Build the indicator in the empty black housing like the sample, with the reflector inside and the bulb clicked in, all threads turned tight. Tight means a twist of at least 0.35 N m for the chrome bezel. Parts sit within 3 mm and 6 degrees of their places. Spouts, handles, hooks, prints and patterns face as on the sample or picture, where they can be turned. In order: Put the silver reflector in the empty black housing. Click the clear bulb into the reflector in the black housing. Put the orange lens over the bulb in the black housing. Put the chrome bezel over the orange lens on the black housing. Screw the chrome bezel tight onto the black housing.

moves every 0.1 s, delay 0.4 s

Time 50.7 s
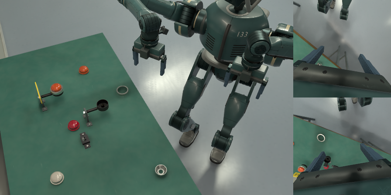C549 R504706468500600501587500450110e481661539 L590700432500600500587500451110e664658433

hold
B503498496
B511494485
B521487469
B531481455
B538476444
B544472436
B546470432
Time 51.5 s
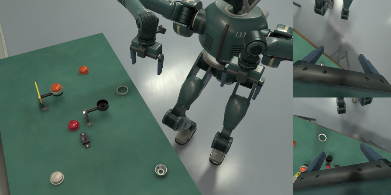C549 R500706470500600501585501448110e479661540 L585699431499600500586501449110e660658431

B547469431
B546470432
B541473438
B535477447
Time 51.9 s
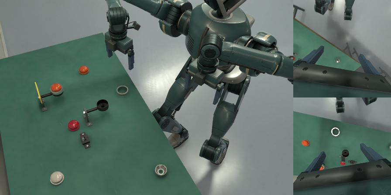C549 R470706480500600501574500433110e464661552 L547700427500600500575500434110e625658414

B528483459
B519489473
B508495488
hold
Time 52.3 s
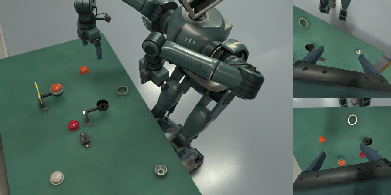C549 R440706498501600501560500420110e449661570 L505700431500600500561500420110e577658403

hold
hold
hold
hold
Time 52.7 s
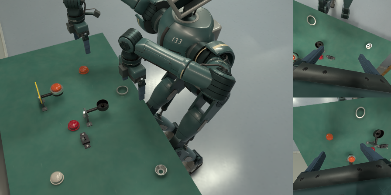C549 R431706506501600500554500416110e443661579 L490700434500600500555500416110e556658401

hold
R499507504 L503507493500500500460
R498514509 L507514486500500500460
R498522514 L511521478500501500460
R497525517 L513526473500501500462
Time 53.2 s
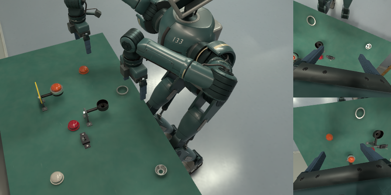C549 R432706506500600501554500416110e444661579 L491700434500600500555500417110e557658401

R497522515499500500500 L515530470
R498517511 L516533467e526521489
R499511508 L517534465500501500500
R500507505 L517534465
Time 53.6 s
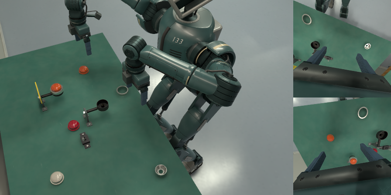C549 R431712510500600501554500416110e443665583 L494705429499600500555500416089e561662397

L517535466500501500500
L517534465
R500500500 L517534465
L516533466499501500500
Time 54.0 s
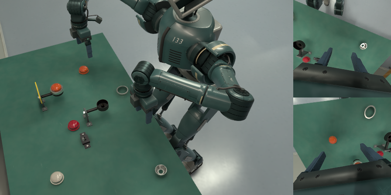C549 R430720515500600500554499416110e443670589 L501720414500600500554500416060e572672392

L515532469
L513529473500501500500e513511501
L510525480e508507501
L506520487e505504501
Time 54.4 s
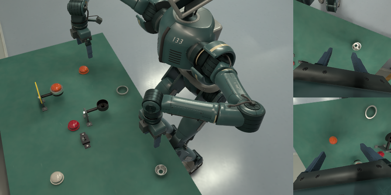C549 R430720516500600500554499416110e443670590 L509735399500600501553501415060e583683390

L503514493
L501507498
L500503500
L500501500
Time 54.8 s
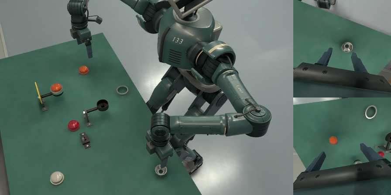C549 R430720516500600500554500416110e443670590 L515748387500600501551500414060e590689390

hold
hold
hold
L502504498
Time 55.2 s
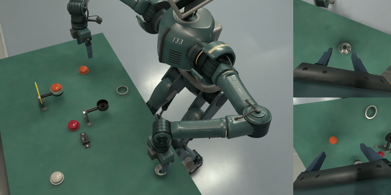C549 R430720516500600500554500416110e443670589 L516752385500600500552500414060e590689390

L505509496
L505513496
L503514497
L501512498
L500509499
L500506500
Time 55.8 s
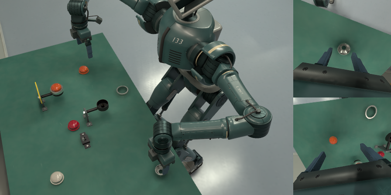C549 R430721516500600500554500416110e443670589 L517754385500600500552500414060e591690391

L500503500
L500501500
hold
L500500500500500500480
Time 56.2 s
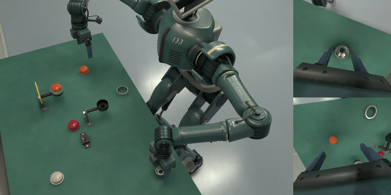C549 R430721516500600500554500416110e443670589 L518760384500600500552500414060e591692391

hold
hold
hold
hold
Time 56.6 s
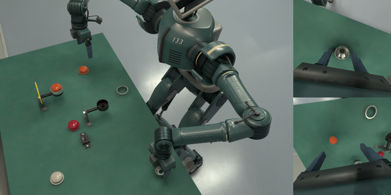C549 R430721516500600500554500416110e443670589 L518760384500600500552500414060e591692390

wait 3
L500495500
L499489502
L494484507500501500500
L489482513
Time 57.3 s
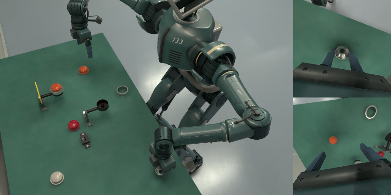C549 R430721516500600500554500416110e443670589 L518760384500600500552500414044e591692390

L481483522500501500500
L476486529
L471488534500501500500e469486497
L469489536500502500500e463483499
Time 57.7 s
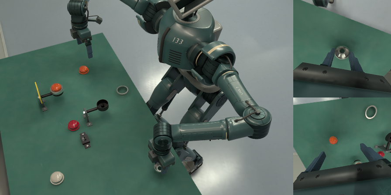C549 R430720516500600500554500416110e443670589 L516755386500600500551500414044e591691390

L468488538
L468488538501501500500
L468489538501502500500
L468489537e460486509
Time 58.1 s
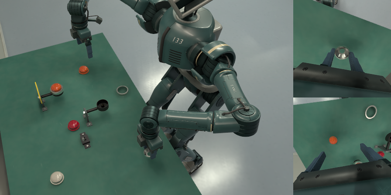C549 R430720516500600500554500416110e443670589 L505749399500600500550500413044e580686389

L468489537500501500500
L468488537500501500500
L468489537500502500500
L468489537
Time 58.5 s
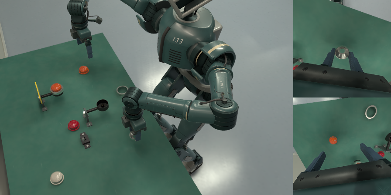C549 R430721516500600500554500416110e443670590 L490744415500600500547500412043e562680390

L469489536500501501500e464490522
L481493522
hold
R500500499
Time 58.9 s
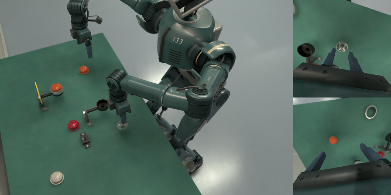C549 R430720516500600500554500416110e443670589 L476739432501600500546499411040e543675397

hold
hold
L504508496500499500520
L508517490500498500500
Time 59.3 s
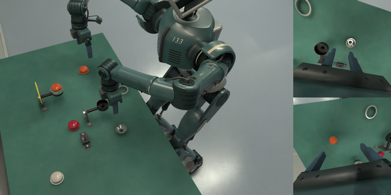C549 R430720516500600500554500416110e443670590 L469736439500600499545499411040e533672403

L512526485500497500500
L513531483500496500500
L511529487501496500500
L507522492
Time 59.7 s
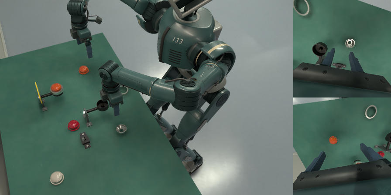C549 R430721516500600500554500416110e443670589 L470739438500600499546499411049e534673402

L504515496500499500500
L501508498
L501504499500499500500
hold
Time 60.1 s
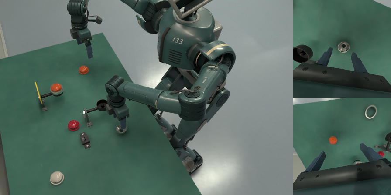C549 R430721515500600500554500416110e443670589 L475751432500600500550500414060e539679398

L500500500
hold
hold
L500507501
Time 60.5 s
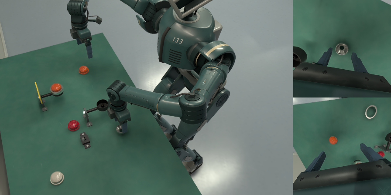C549 R430721515500600500554500416110e443670589 L476754431500600500552500414060e540681397

L500513502
L500513501e497502501
L500510500
L500506500
L500504500
L500502500
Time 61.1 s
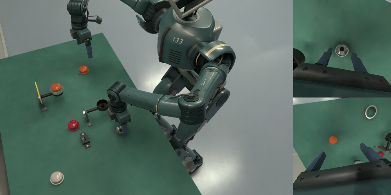C549 R430721515500600500554500416110e443670589 L476757432500600500552500414060e539682397

hold
L500500500500500500480
hold
hold
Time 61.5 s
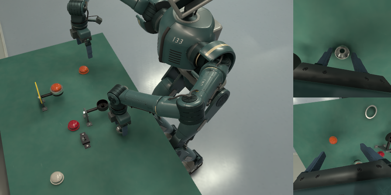C549 R430721515500600500554500416110e443670589 L476760432500600500551500414060e538683397

hold
hold
hold
L500495500
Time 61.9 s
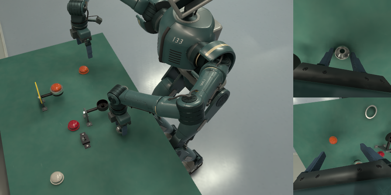C549 R430721515500600500554500416110e443670589 L476760432500600500551500414049e538683397

L500488500
L499479501500501500500
L497472503500502500500
L493466508500502500500
L488464515500503499500
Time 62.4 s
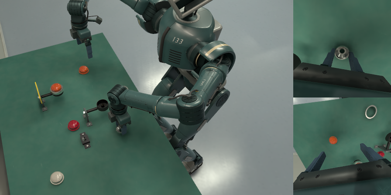C549 R430721515500600500554500416110e443670589 L476760432500600500551500414043e538683397

L480466524500503499500
L473471530500503500500e471484524
L472479532500503500500
L474485530500503500500
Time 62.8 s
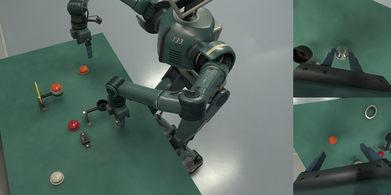C549 R430721515500600500554500416110e443670589 L474748433500600500550500413043e538678398

L479490525500502500500
L483494519
L489498512500501501500
L495501506
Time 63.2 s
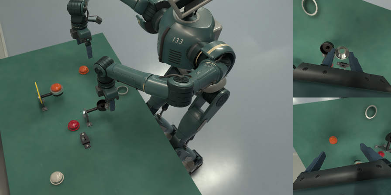C549 R430721516500600500554500416110e443670589 L463735445500600500545500411043e527672408

L498501502
hold
hold
hold
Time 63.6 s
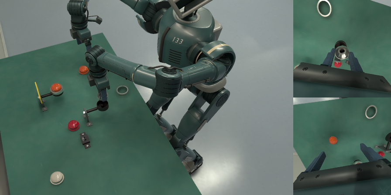C549 R430721516500600500554500416110e443670589 L456732454500600500543500410043e519671415

hold
L498508499
L497517498
L497521498
L499521499
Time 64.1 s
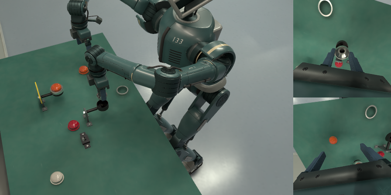C549 R430721515500600500554500416110e443670589 L455732455500600500543500410043e519671415

L500517500
L500512500
L500508500e499500501
L500505500500500500515
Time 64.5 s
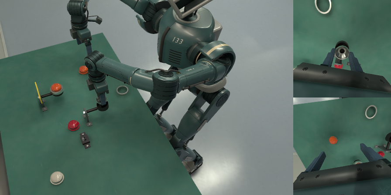C549 R430721515500600500554500416110e443670589 L454739454500600500543500410043e517675415

L500501500
L500498500
hold
hold
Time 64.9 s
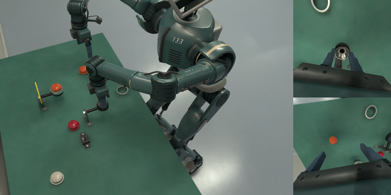C549 R430721516500600500554500416110e443670589 L454744454500600500543500410044e517677415

hold
L499495499
L498489497500500500482
L495485490
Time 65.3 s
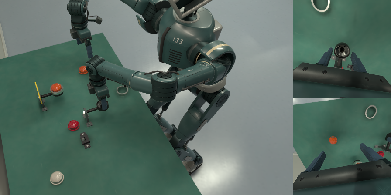C549 R430721516500600500554500416110e443670589 L454744454500600500543500410058e517676415

L491486481
L486490471
L482495463
L480501457
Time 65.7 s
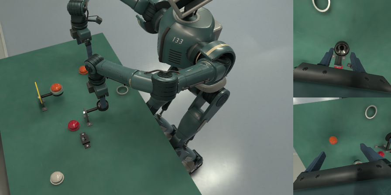C549 R430721516500600500554500416110e443670589 L454741453500600500543500410048e517676415

L478506454
L479511458
L482514464
L488517476
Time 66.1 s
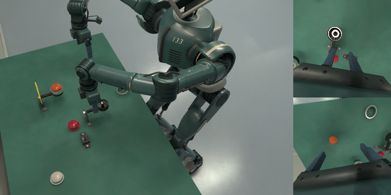C549 R430721515500600500554500416110e443670589 L447737439500600500543500410040e518676414

L493518485
L496514493
L498509498
L500504500
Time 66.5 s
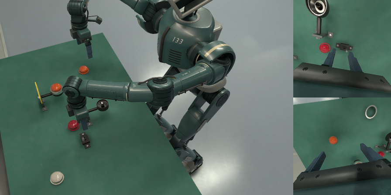C549 R430721515500600500554500416110e443670589 L439742421501600500543500410040e514683416

hold
hold
hold
hold
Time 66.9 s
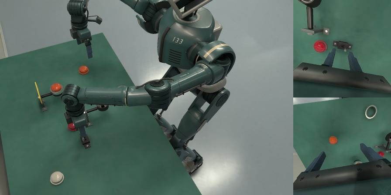C549 R430721515500600500554500416110e443670589 L438748419500600500543500410040e512687417

L500504495500500500482
L501509490
L501514491
L500516495
L500514498
L500510499
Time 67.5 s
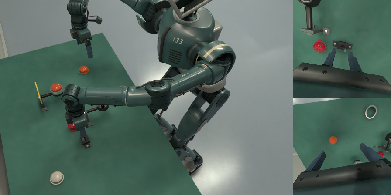C549 R430721516500600500554500416110e443670589 L438748418500600500543500410035e512687416

L500506500
L500504500
hold
L500501500
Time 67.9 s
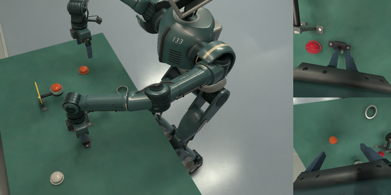C549 R430721515500600500554500416110e443670589 L438755415500600500543500410022e512691416

L500500500500500500478
hold
hold
hold
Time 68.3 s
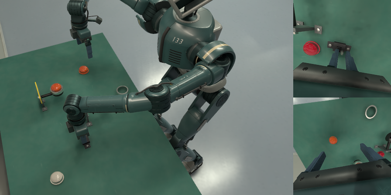C549 R430721515500600500554500416110e443670589 L438757415500600500543500410022e512692416

hold
hold
L500495501
L501489502
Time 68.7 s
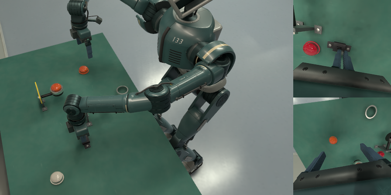C549 R430721515500600500554500416110e443670589 L438757415500600500543499410008e512692416

L503483506e505486498
L507479513
L511477523
L515478531
L518478537
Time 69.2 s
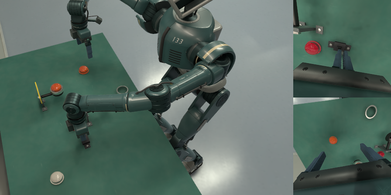C549 R430721515500600500554500416110e443670589 L439754415500600500543500410007e513691416

L519478540
L520479541
L520481542
L519486540e502485505
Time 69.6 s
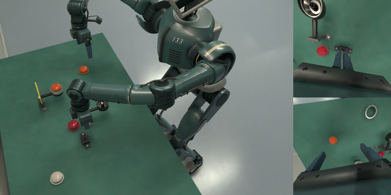C549 R430721515500600500554500416110e443670589 L443745425500600499543499410007e516682413

L518493536e500487506
L513502527
L508510518
L504511509
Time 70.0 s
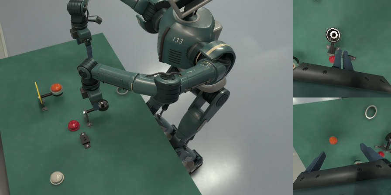C549 R430721515501600500554500416110e443670589 L451735443500600500543500410007e519675413

L501508503
L500504500
hold
hold
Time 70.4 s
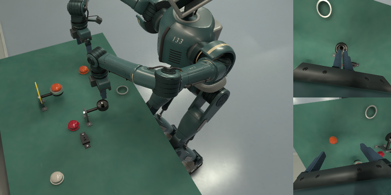C549 R430721516500600500554500416110e443670589 L457735456500600500543500410007e519672415

hold
hold
L498501499499502499500
L496502498497504498500
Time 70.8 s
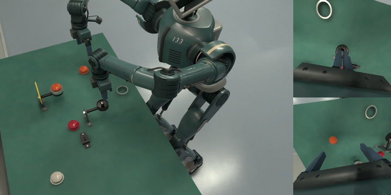C549 R430721515500600500554500416110e443670589 L457738456500600500543500410007e518673415

L494504497495506497500
L494504496494508497500
L495505496494508497500
L496507496495507498500
L498507498497505498500
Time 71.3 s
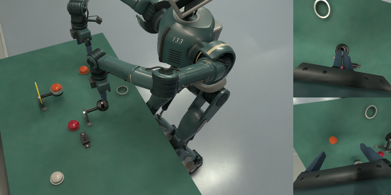C549 R430721515500600500554500416110e443670589 L456738456502600497539496408007e517673416

L500506499498502499500
L500504500499501500500
L500503500
L501502501
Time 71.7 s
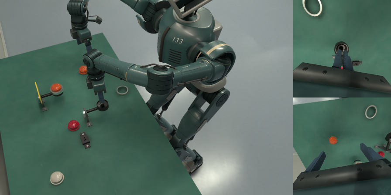C549 R430721516500600500554500416110e443670589 L454741454506599489528488405007e513674420

L502501501
L503501502
L503501502
L502501502
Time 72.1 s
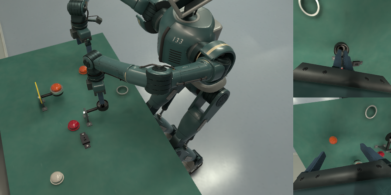C549 R430721515500600500554500416110e443670589 L454742454506599487527486405007e512675421

L500501502501500499500
L499501502504500500500
L498501502507500502500
L500502500509500504500
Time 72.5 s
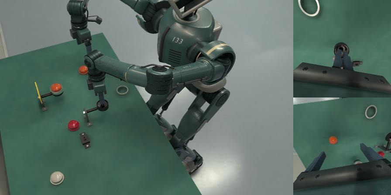C549 R430721515501600500554500416110e443670589 L455743454505599487527486405007e513675420

L501502499508500504500
L501502499505500502500
hold
hold
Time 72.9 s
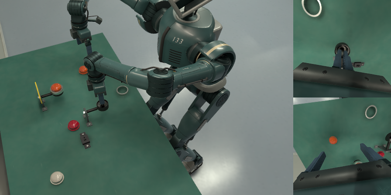C549 R430721515500600500554500416110e443670589 L454743454503600494527493404007e514676419

L500502500500500500500
L500503500500498500500
L500505499500496500500
L500507499500497500500
L500510499
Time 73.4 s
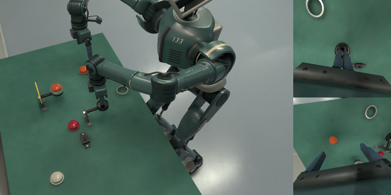C549 R430721516500600500554500416110e443670589 L454743454500600500528500404007e517677415

L500512499
L500514499500500499500
L500511500
L500514500
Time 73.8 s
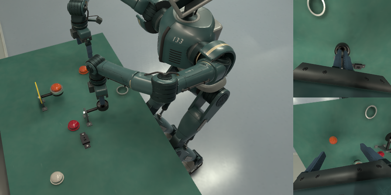C549 R430720516500600500554500416110e443670589 L454743454500600500532500405007e517677414

L500516500
L500519500
L500521500
L500523500
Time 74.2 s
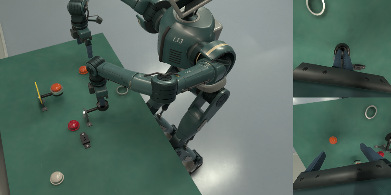C549 R430720516500600500554500416110e443670589 L454745454500600500532500405007e516678414

L500526500
L499502499
hold
L499502500500500500500
hold
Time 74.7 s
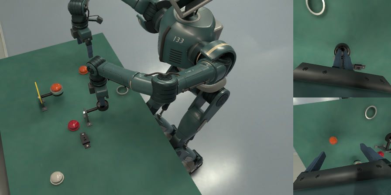C549 R431720516500600500554500416110e443670589 L454745454499600499533500406007e516678414

hold
hold
L500501500500501500500
L500500500
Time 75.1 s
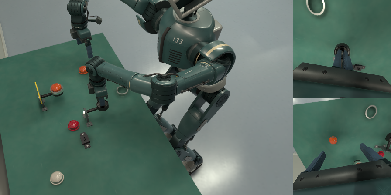C549 R430720516500600500554500416110e443670589 L454745454500600500533500406007e516678414

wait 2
R498508502500501500460 L500500500500501500510
R495516505500502500460 L500499500
R492523508500503500460 L500494500
R491528510500503500464 L501488499
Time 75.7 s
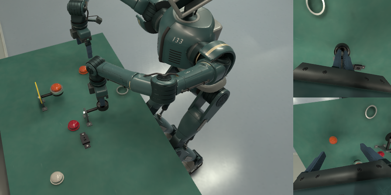C549 R430721515500600500554500416110e443670589 L454745454500600500533500406008e516678414

R490533512500504500500 L504482497
R488536512500504500500e500513509 L509479493
R489534511500504500500 L518479485
R491531509500504500500 L528482478
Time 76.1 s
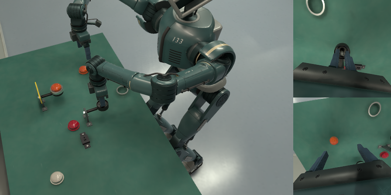C549 R428727517500600500552500414088e442673591 L454744454500600500532500405018e517678414

R494525506500503500500 L534486474
R496519505500502500500 L537490471e538494476
R498513503500502501500 L538491469e542495477
R499508501 L538492470
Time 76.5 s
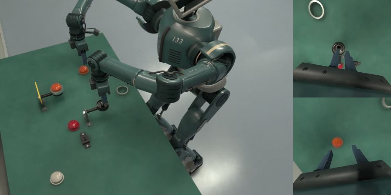C549 R423742523501600500547500412061e442679595 L459735451500600500532500405018e522674411

L538493470
R500501499 L538493470
L538493470
R500500500 L538493470e546506490
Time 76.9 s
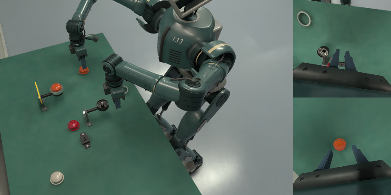C549 R421751525500600500543500410061e442682596 L475730438499600500532500405018e539671400

L535493472e543506494
L531493476
L525495481
L518496485
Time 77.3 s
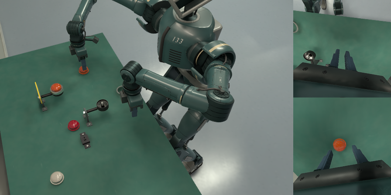C549 R421752525500600500543500410061e442683596 L492727425499600500532500405018e560674392

L512498490
L507499495
L503499497
hold
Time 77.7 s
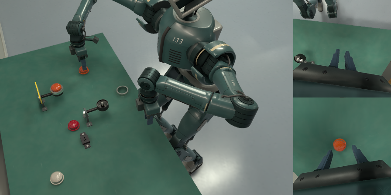C549 R421752525500600500543500410061e442683596 L506724415500600500532500405018e577677391

hold
hold
R499506504
R498512507
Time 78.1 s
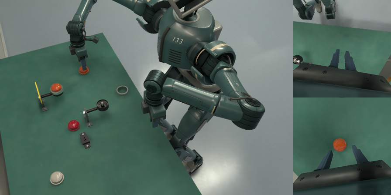C549 R421752525500600500543500410061e442683596 L510723412500600500532500405018e581679391

R498517506
R499519503
R499515501
R500511500
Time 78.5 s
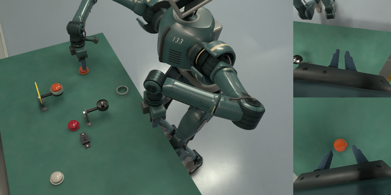C549 R421753526500600500543500410061e442683596 L510723412500600500532500405018e581679391

R500507500
R500504500
R500502500
hold
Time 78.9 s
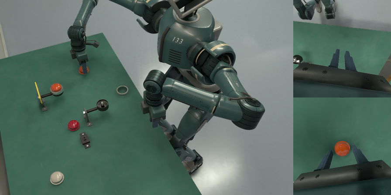C549 R421760527500600500543500410061e441686597 L510723412500600500532500405018e581679391

hold
R500500500499500500479
hold
hold
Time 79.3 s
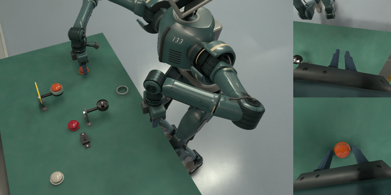C549 R421762527500600500543500410061e441687597 L510723412500600500532500405018e581679391

hold
hold
hold
R500495500
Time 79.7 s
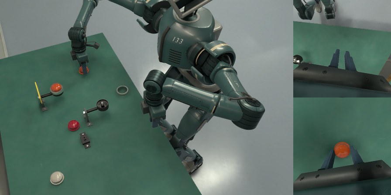C549 R421762527500600499543499410044e441687597 L510723412500600500532500405018e581679391

R501489498e500493497
R504483493
R507481486
R511481476501500499500
R515483468
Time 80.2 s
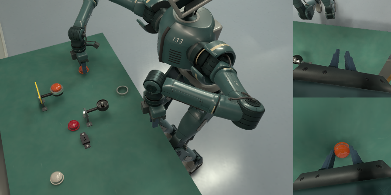C549 R421761527500600499543499410044e441687597 L510723412500600500532500405018e581679391

R518484463500500500500
R519485459e492485464
R520485457e493486460
R520486457e496486460
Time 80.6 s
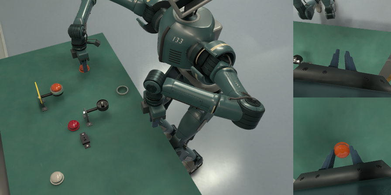C549 R424752519501600500543500410044e440682592 L510723412500600500532500405018e581679391

R520486458
R519485458
R520485459 L500500500
R520485458
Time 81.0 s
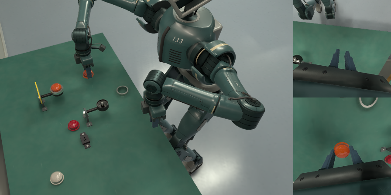C549 R433746501500600500543500410044e436676577 L510723412500600500532500405018e581679391

R519486458
R519486458e510493459
R519487461e512493462
R517489466e512495468
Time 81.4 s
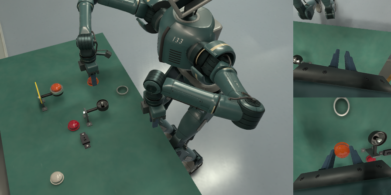C549 R442739482500600500543500410044e437672558 L510723412500600500532500405018e581679391

R512494473e511498473
R509499479
R506503487
R502505495
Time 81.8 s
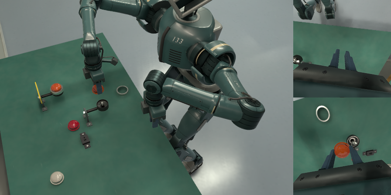C549 R450733464500600500543500410044e441669540 L510723412500600500532500405018e581679391

R500504499
hold
hold
hold
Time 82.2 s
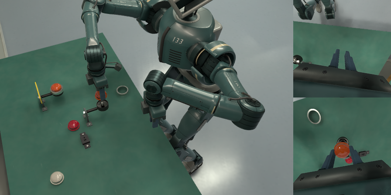C549 R454733456500600500543500410044e445669531 L510723412500600500532500405018e581679391

hold
R501507500
R501514499
R501518499
R500518499
R500515500
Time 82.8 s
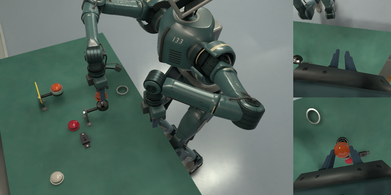C549 R454734456500600500543500410044e445669530 L510723412500600500532500405018e581679391

R500510500
R500507500
R500504500500500500516
R500501500
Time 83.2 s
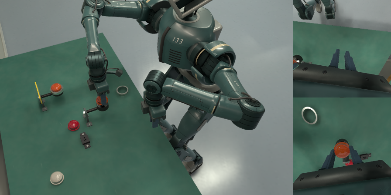C549 R454741456500600500543500410044e444673529 L510723412500600500532500405018e581679391

R500498500
hold
hold
hold
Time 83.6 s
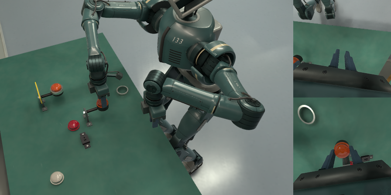C549 R454744456500600500543500410046e443674529 L510723412500600500532500405018e581679391

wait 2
R500494500
R500487501 L499501502500500500540
R499479504 L497503509500498500540
R498475509 L493506517500495500540
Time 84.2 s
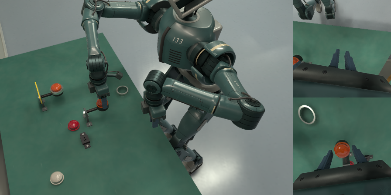C549 R454744456500600500543500410060e443674529 L510723412500600500532500405018e581679391

R495475519e498484520 L489509525500493500539e481491501
R492477531 L486512532500492500500e475489502
R490482540 L483513538500490500500e468490503
R488487545 L482515541501489500500e463491505
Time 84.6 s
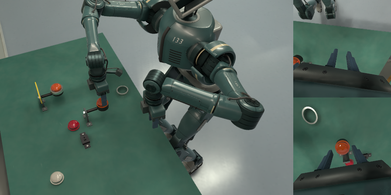C549 R454738457500600500543500410060e444672530 L509724413500600500533500406033e580679391

R487492548 L481515542501489500500e460491508
R487495549 L481516543500488500500e457491511
R487497549 L481516543500488500500e456492514
R487498550 L481516543500488501500
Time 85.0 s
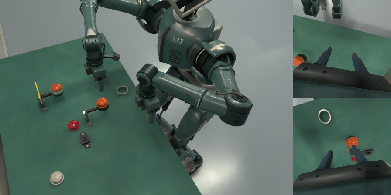C549 R451728469500600499543499410060e441666544 L503729427500600500545499411069e568675391

R487499550 L481515543500488501500
R488499549 L481515542501489500500
R487499548e510511547 L481515542501489500500
R487499549e514512547 L482515542500488501500
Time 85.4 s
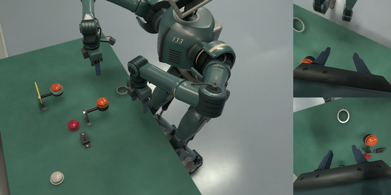C549 R445725490500600499543499410060e439666566 L494736445501600500560499420072e549671396

R487498549 L482515542500488501500
R487498548 L482515542501489500500e465503534
R488499544 L483515538501490500500
R490499540 L485515534500491500500
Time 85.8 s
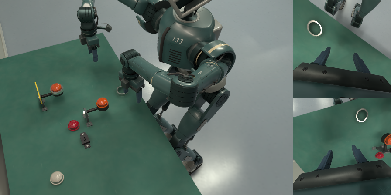C549 R439725512500600499543499410060e442671588 L486742464501600500573500432072e529670406

R492499533 L488514526500492501500
R494500524 L492513517500494501500
R496499515 L496511508
R497499508 L498508503500498500500
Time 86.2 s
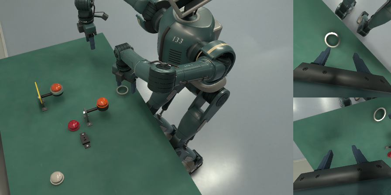C549 R434724533501600499543499410060e449679607 L478749482500600500584500445072e514672421

R499500503
hold
R500500500
hold
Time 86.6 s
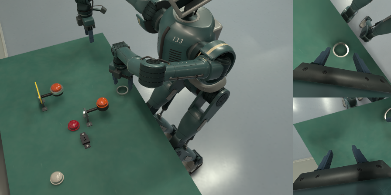C549 R431724545501600499543499410060e454685615 L474755491500600500588500453072e507675429

hold
L498507498
L496513497
L497513498
L500510500
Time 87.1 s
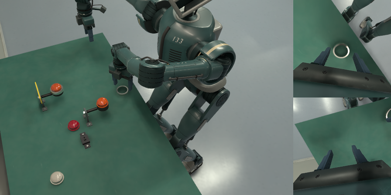C549 R431724546501600500543499410060e454686615 L473756491500600500589500454072e507675429

L500507500
L500504500
hold
hold
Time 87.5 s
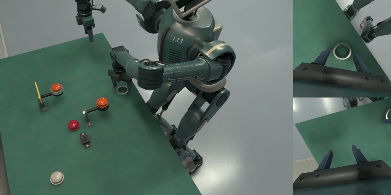C549 R431724546501600500543499410060e454686615 L472760490500600500589500454072e506678429

L500500500501500500481
hold
L500500500500500500500
hold
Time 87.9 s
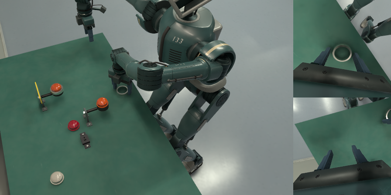C549 R431724546501600500543499410060e454686615 L472762490500600500589500454072e505679430

hold
L500500500500500500494
hold
hold
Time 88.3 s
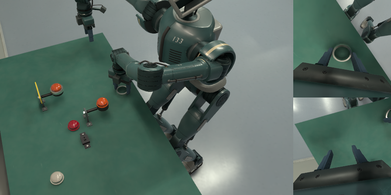C549 R431724546501600500543499410060e454686615 L472762490500600500589500454058e505679429

L500494499
L500488499500498500500
L499479498500495500500
L497472496500491500500
L494466489500488500500
L490462482500486500500e514479492
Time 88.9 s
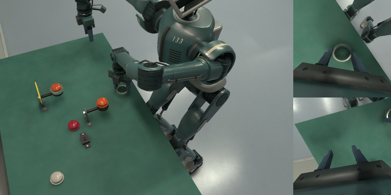C549 R431724546501600500543499410060e454686615 L472760490500600500589500455058e506679429

L484463473500484500500
L479466466500483500500
L477472460500483500500
L476478458499483500500
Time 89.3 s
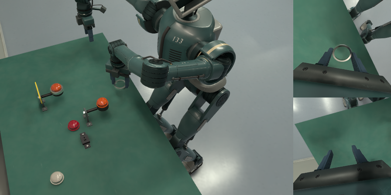C549 R431724546501600500543499410060e454686615 L471747487500600500595500468058e509673427

L477486460499484500500
L479494463500486500500
L484504472500489500500
L490511483499492500500
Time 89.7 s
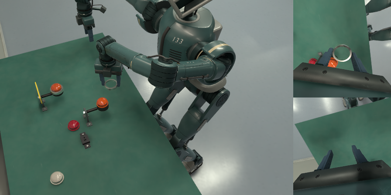C549 R431724546501600500543499410060e454686615 L462733471500600501600500494058e516667421

L495512492499495500500
L498508497500493501500
L500504500500478501500e501494502
L500501501500461500500e501490505
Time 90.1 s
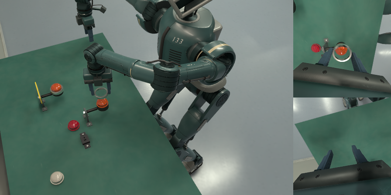C549 R431724546501600500543499410060e454686615 L454732456500600501599500514058e518668418

L500500501500453500500
L500500500500452500500
L500500500500452500500
L500500499500451500500e501488508
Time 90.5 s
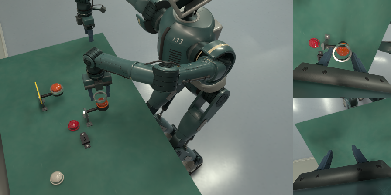C549 R431724546501600500543499410060e454686615 L453735455500600500592500539058e517669418

L500500500500451500500
L500500500500451500500
L500500500500451500500
L500499500500451500500
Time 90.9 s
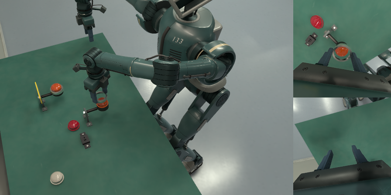C549 R431724546501600500543499410060e454686615 L453735455500600500542500591058e518665420

L500500500500451499500
L500500500500455500500e500488512
L500500500500472500500
L500500500500491500500
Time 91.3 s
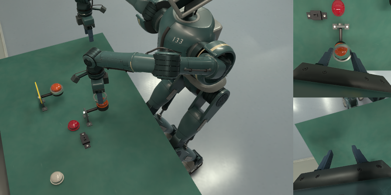C549 R431724546501600500543499410060e454686615 L453735455499600500469500595058e518660424

hold
L500500500500500500500
hold
hold
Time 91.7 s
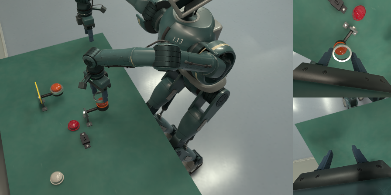C549 R431724546501600500543499410060e454686615 L453735455500600500425500566058e518656428

L503505498
L505511497
L504515497
L501516499
L500513500
L500509500
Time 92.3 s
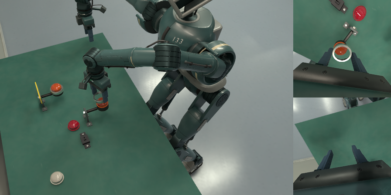C549 R431724546501600500543499410060e454686615 L453736455500600500425500566058e518656428

L500506500
L500504500
L500502500
hold
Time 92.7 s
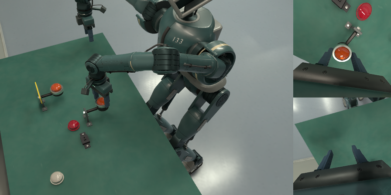C549 R431724546501600500543499410060e454686615 L454742454500600500425500566058e517658427

hold
L500501499
L500502499
hold
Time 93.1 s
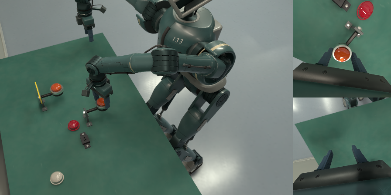C549 R431724546501600500543499410060e454686615 L454744454500600500425500566058e517659426

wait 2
L500502499500521500500
L500502499500542500500
L500502499500550500500
L500502499500550500500
L500502499500551500500e500510492
L500502500500552500500
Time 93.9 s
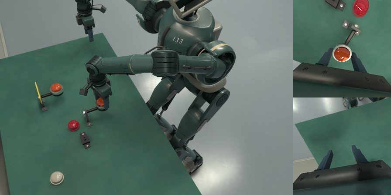C549 R431724546501600500543499410060e454686615 L454744454500600500441500581058e517660426

L500502500500551500500
L500501499500551500500
L500501499500551500500
L500501499500551500500e500508495
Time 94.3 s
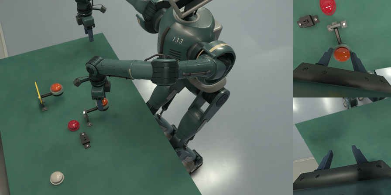C549 R431724546501600500543499410060e454686615 L454744454500600500513500599058e517665421

L500501500500550500500
L500501500500551500500
L500501500501551500500
L500501500501550500500
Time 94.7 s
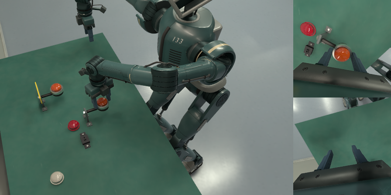C549 R431724546501600500543499410060e454686615 L454745454500600500578500562058e517670418

L500501500500550500500e500506497
L500501500500551500500
L500501500500551500500
L500500500500550500500
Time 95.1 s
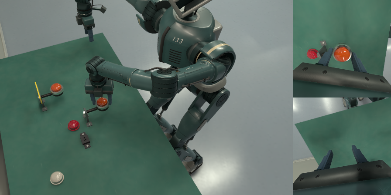C549 R431724546501600500543499410060e454686615 L454745454500600500599500490058e517674416

L500500500500550500500
L500500500500550500500e499506499
L500500500500550500500
L500500500501547500510
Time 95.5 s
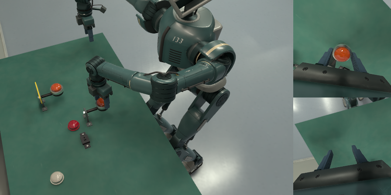C549 R431724546501600500543499410060e454686615 L454745454500600500564500424058e516677415

L500500500501529500509
L499500500500510500500
hold
L500500500500496500500e500496501
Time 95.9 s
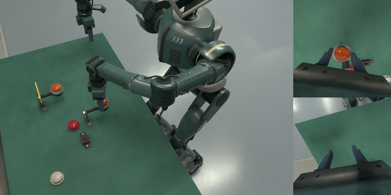C549 R431724546501600500543499410060e454686615 L454745454500600500494500400058e516680414

L501500500500476500500e501493501
L500500500500456500500
L500500500500448500500
L500500500500446500500
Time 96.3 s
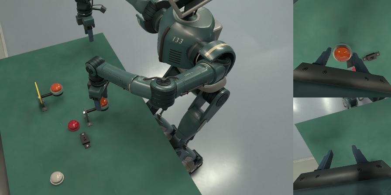C549 R431724546501600500543499410060e454686615 L454745454500600500478500403067e516682414

L500500500500445500500e500490504
L500500500500445500500
L500500500500446500500
L500500501500446500500
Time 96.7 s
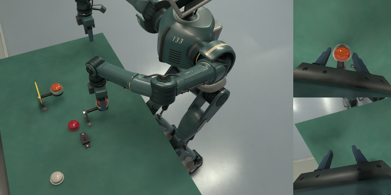C549 R431724546501600500543499410060e454686615 L454745454500600500540500409067e516679414

L500500500500447500500
L500500500500446500500
L500500500500446500500e500489506
L500500500500446500500
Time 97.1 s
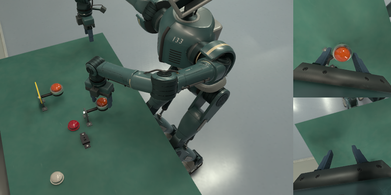C549 R431724546501600500543499410060e454686615 L454745454500600500595500469067e517675415

L500500500500446500500
L501500500500445500500
L500500500500446500500e500487508
L500500500500446500500
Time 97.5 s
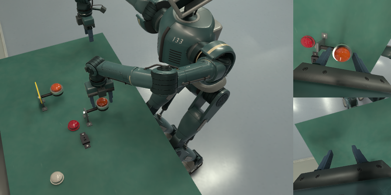C549 R431724546501600500543499410060e454686615 L454745454500600500588500548067e517672417

L500500500500446500500
L500500500500446500500
L500500500500446500500
L500500500500446500500
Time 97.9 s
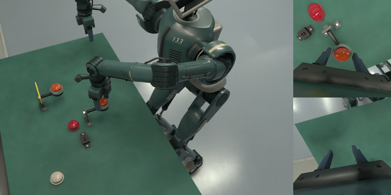C549 R431724546501600500543499410060e454686615 L454745454500600500523500597067e517667420

L501500500500446499500e499486514
L500500500500446500500e499490510
L500500500500446500500e500495505
L500500500500446500500e500500501
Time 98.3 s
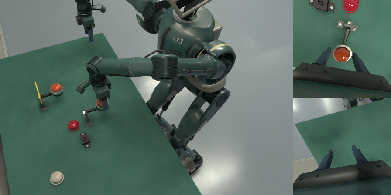C549 R431724546501600500543499410060e454686615 L454745454499600500444500583067e517662423

L500500500500446500500
L500500500500446500500
L500500500500445499500
L500500500500450499500
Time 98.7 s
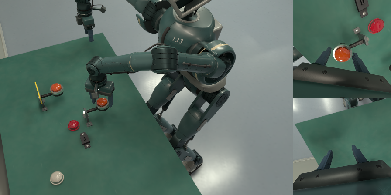C549 R431724546501600500543499410060e454686615 L455745454500600500401500515067e517658427

L500500500499470500500
L500500500500489500500
L500500500
L500500499500500500485
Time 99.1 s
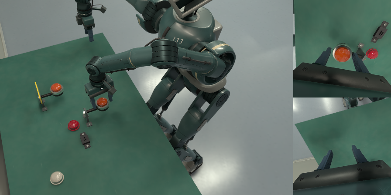C549 R431724546501600500543499410060e454686615 L454745454500600500422501438067e517655431

L500500500
hold
hold
hold
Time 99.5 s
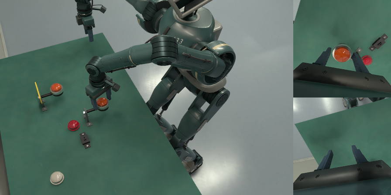C549 R431724546501600500543499410060e454686615 L455745454500600500435501424066e516653434

hold
L500500501500523500500
L500500501500546500500
L500500501500553500500
L500500501501554500500
L500500501501554500500
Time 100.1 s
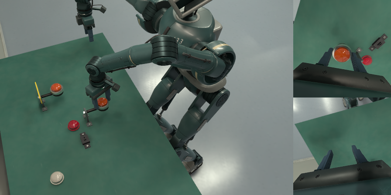C549 R431724546501600500543499410060e454686615 L455745454500600500434500425057e516653434

L501500501501554500500
L501500501501554500500
L501500501501554500500
L501500501501553500500
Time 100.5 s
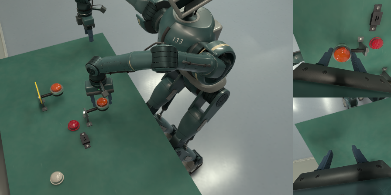C549 R431724546501600500543499410060e454686615 L454745454500600499401500488057e517658428

L501500501501554500500
L501500501501554500500e500509493
L501499501501554499500
L501499501501553499500
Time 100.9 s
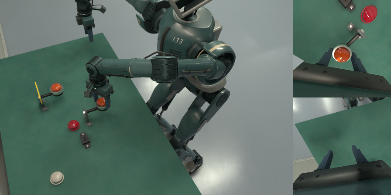C549 R431724546501600500543499410060e454686615 L454745454500600499424500565057e517664422

L501499501501554500500
L501499501501554500500
L501499501501553500500
L501499501501552500500e500507496
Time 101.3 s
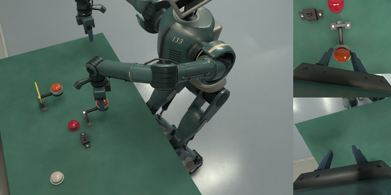C549 R431724546501600500543499410060e454686615 L454745454500600499494501600057e517668419

L501499500501553499500
L501499500500554499500
L501499500500553499500
L501499500500552499500
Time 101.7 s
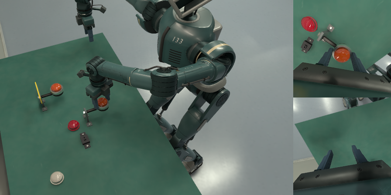C549 R431724546501600500543499410060e454686615 L454745454499600500569501572057e517674416

L500499500500552499500e500504499
L500499500500554499500
L500499500500553500500
L500499500500554500500
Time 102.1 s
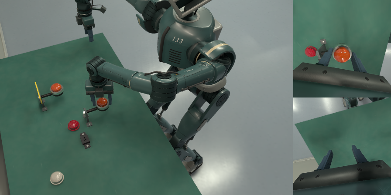C549 R431724546501600500543499410060e454686615 L454745454499600500600501499057e517677415

L500499501500554500500
L500499501500554500500
L500499501500550500510e500501500
L500499501500531500500
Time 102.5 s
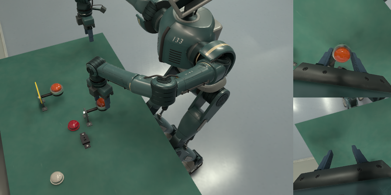C549 R431724546501600500543499410060e454686615 L455745454500600500568500427057e517680414

hold
L500500500
L500500500500496500500
L500500500500477500500
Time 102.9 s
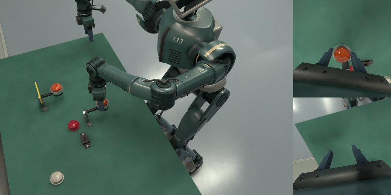C549 R431724546501600500543499410060e454686615 L455746454500600500496500400058e516683413

L500500500500456500500
L500500500500448500500
L500501500500447499500
L500501500500446499500
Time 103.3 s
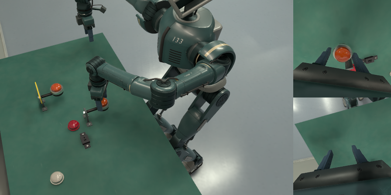C549 R431724546501600500543499410060e454686615 L455745454500600500489500401067e516682413

L500500500500446500500e501491502
L500499500500446500500
L500499500500446500500
L500500500500446500500
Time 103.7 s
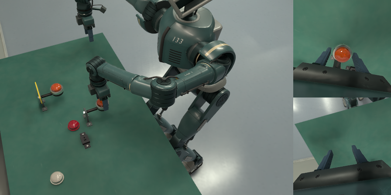C549 R431724546501600500543499410060e454686615 L455745454500600500558500419067e516681414

L500500500500446500500
L500501500500446500500e500490504
L500500500500445500500
L500500500499445500500
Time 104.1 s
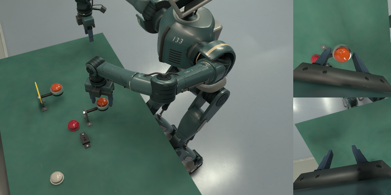C549 R431724546501600500543499410060e454686615 L454745454500600500599500488067e517678415

L500500500500446499500
L500500499500447500500
L500500499500447500500e501488506
L500500500500446500500
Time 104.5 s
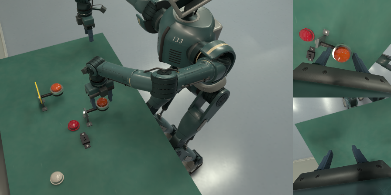C549 R431724546501600500543499410060e454686615 L454745454500600500576500565067e517674416

L500500500500445500500
L500500500500445500500
L500500500500446500500
L500500500500446500500
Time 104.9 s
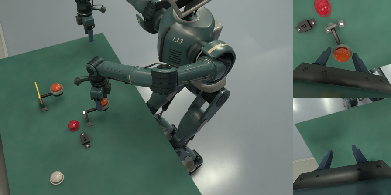C549 R431724546501600500543499410060e454686615 L454745454500600500504500600067e517670418

L500500500499446499500e499486513
L500500500500445499500
L500499500500446500500
L500500500500446500500
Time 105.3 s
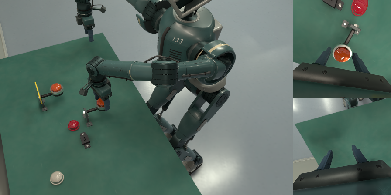C549 R431724546501600500543499410060e454686615 L454745454500600500429500570067e517665421

L500500500500447500500
L500500500500446500500
L501500500500450500500
L500500500500468500500
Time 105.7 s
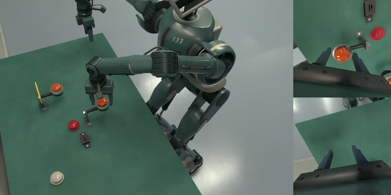C549 R431724546501600500543499410060e454686615 L454745454500600500400500495067e517659426

hold
hold
L500500500500500500485
hold
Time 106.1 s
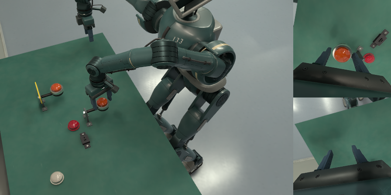C549 R431724546501600500543499410060e454686615 L455745454500600500434500425067e517654432

hold
hold
hold
hold
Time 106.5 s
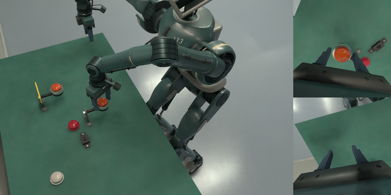C549 R431724546501600500543499410060e454686615 L454745454500600500442500419062e516654433

L501500500500523500500
L501500500500546500500
L501500500500554500500
L500500500500555500500
L500500501500555500500
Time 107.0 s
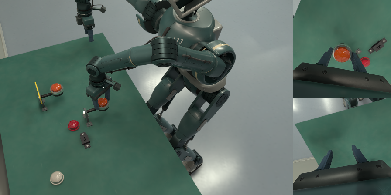C549 R431724546501600500543499410060e454686615 L454745454500600500438500422058e516654433

L501500501500554500500
L501500501500554500500e500510491
L501500500500553500500
L500500500500482500500
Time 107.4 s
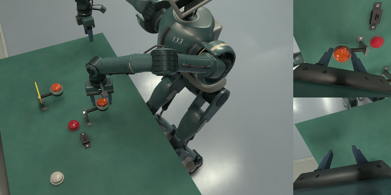C549 R431724546501600500543499410060e454686615 L454745454500600500400500492058e517659427

hold
hold
hold
hold
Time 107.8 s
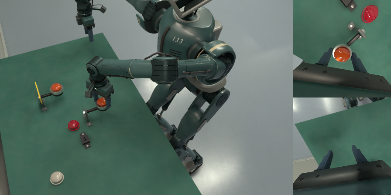C549 R431724546501600500543499410060e454686615 L455745454500600500416500554059e517664422

L500500500500497500517
hold
hold
hold
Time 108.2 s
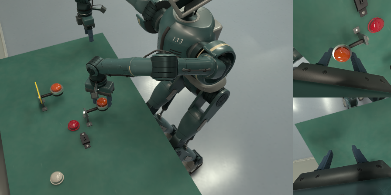C549 R431724546501600500543499410060e454686615 L454745454500600500404500527058e517662424

hold
hold
L500496500
L500490500
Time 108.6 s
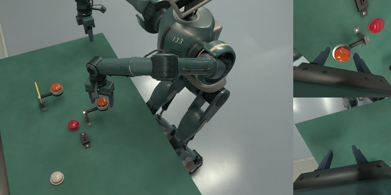C549 R431724546501600500543499410060e454686615 L454745454500600500403500525075e517662424

L500482500
L501474500
L502467502500500500535
L506462504
L512465507
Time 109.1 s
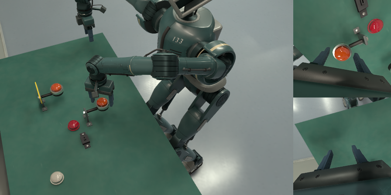C549 R431724546501600500543499410060e454686615 L454743454500600500403500525075e517661424

L520480512
L522493513
L518499511
L511501507
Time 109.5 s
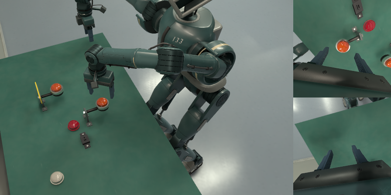C549 R431724546501600500543499410060e454686615 L456729455499600500403500524086e521655425

hold
hold
hold
hold
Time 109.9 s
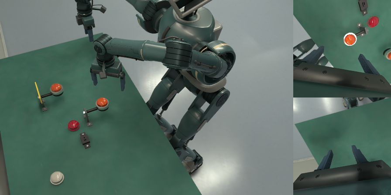C549 R431724546501600500543499410060e454686615 L464724460499600500403499524110e527650424

hold
hold
hold
hold
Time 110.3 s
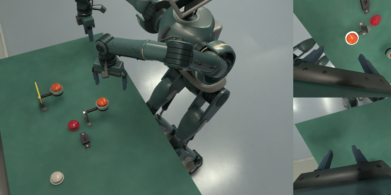C549 R431724546501600500543499410060e454686615 L465724461500600500403500524110e527649424

hold
hold
hold
hold
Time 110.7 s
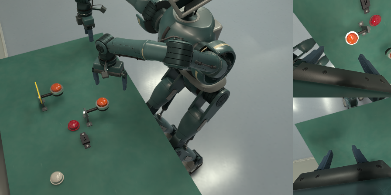C549 R431724546501600500543499410060e454686615 L465724461500600500403500524110e527649424

hold
hold
hold
hold
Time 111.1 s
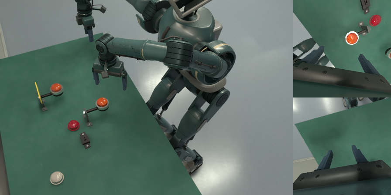C549 R431724546501600500543499410060e454686615 L465724461500600500403500524110e527649424

done
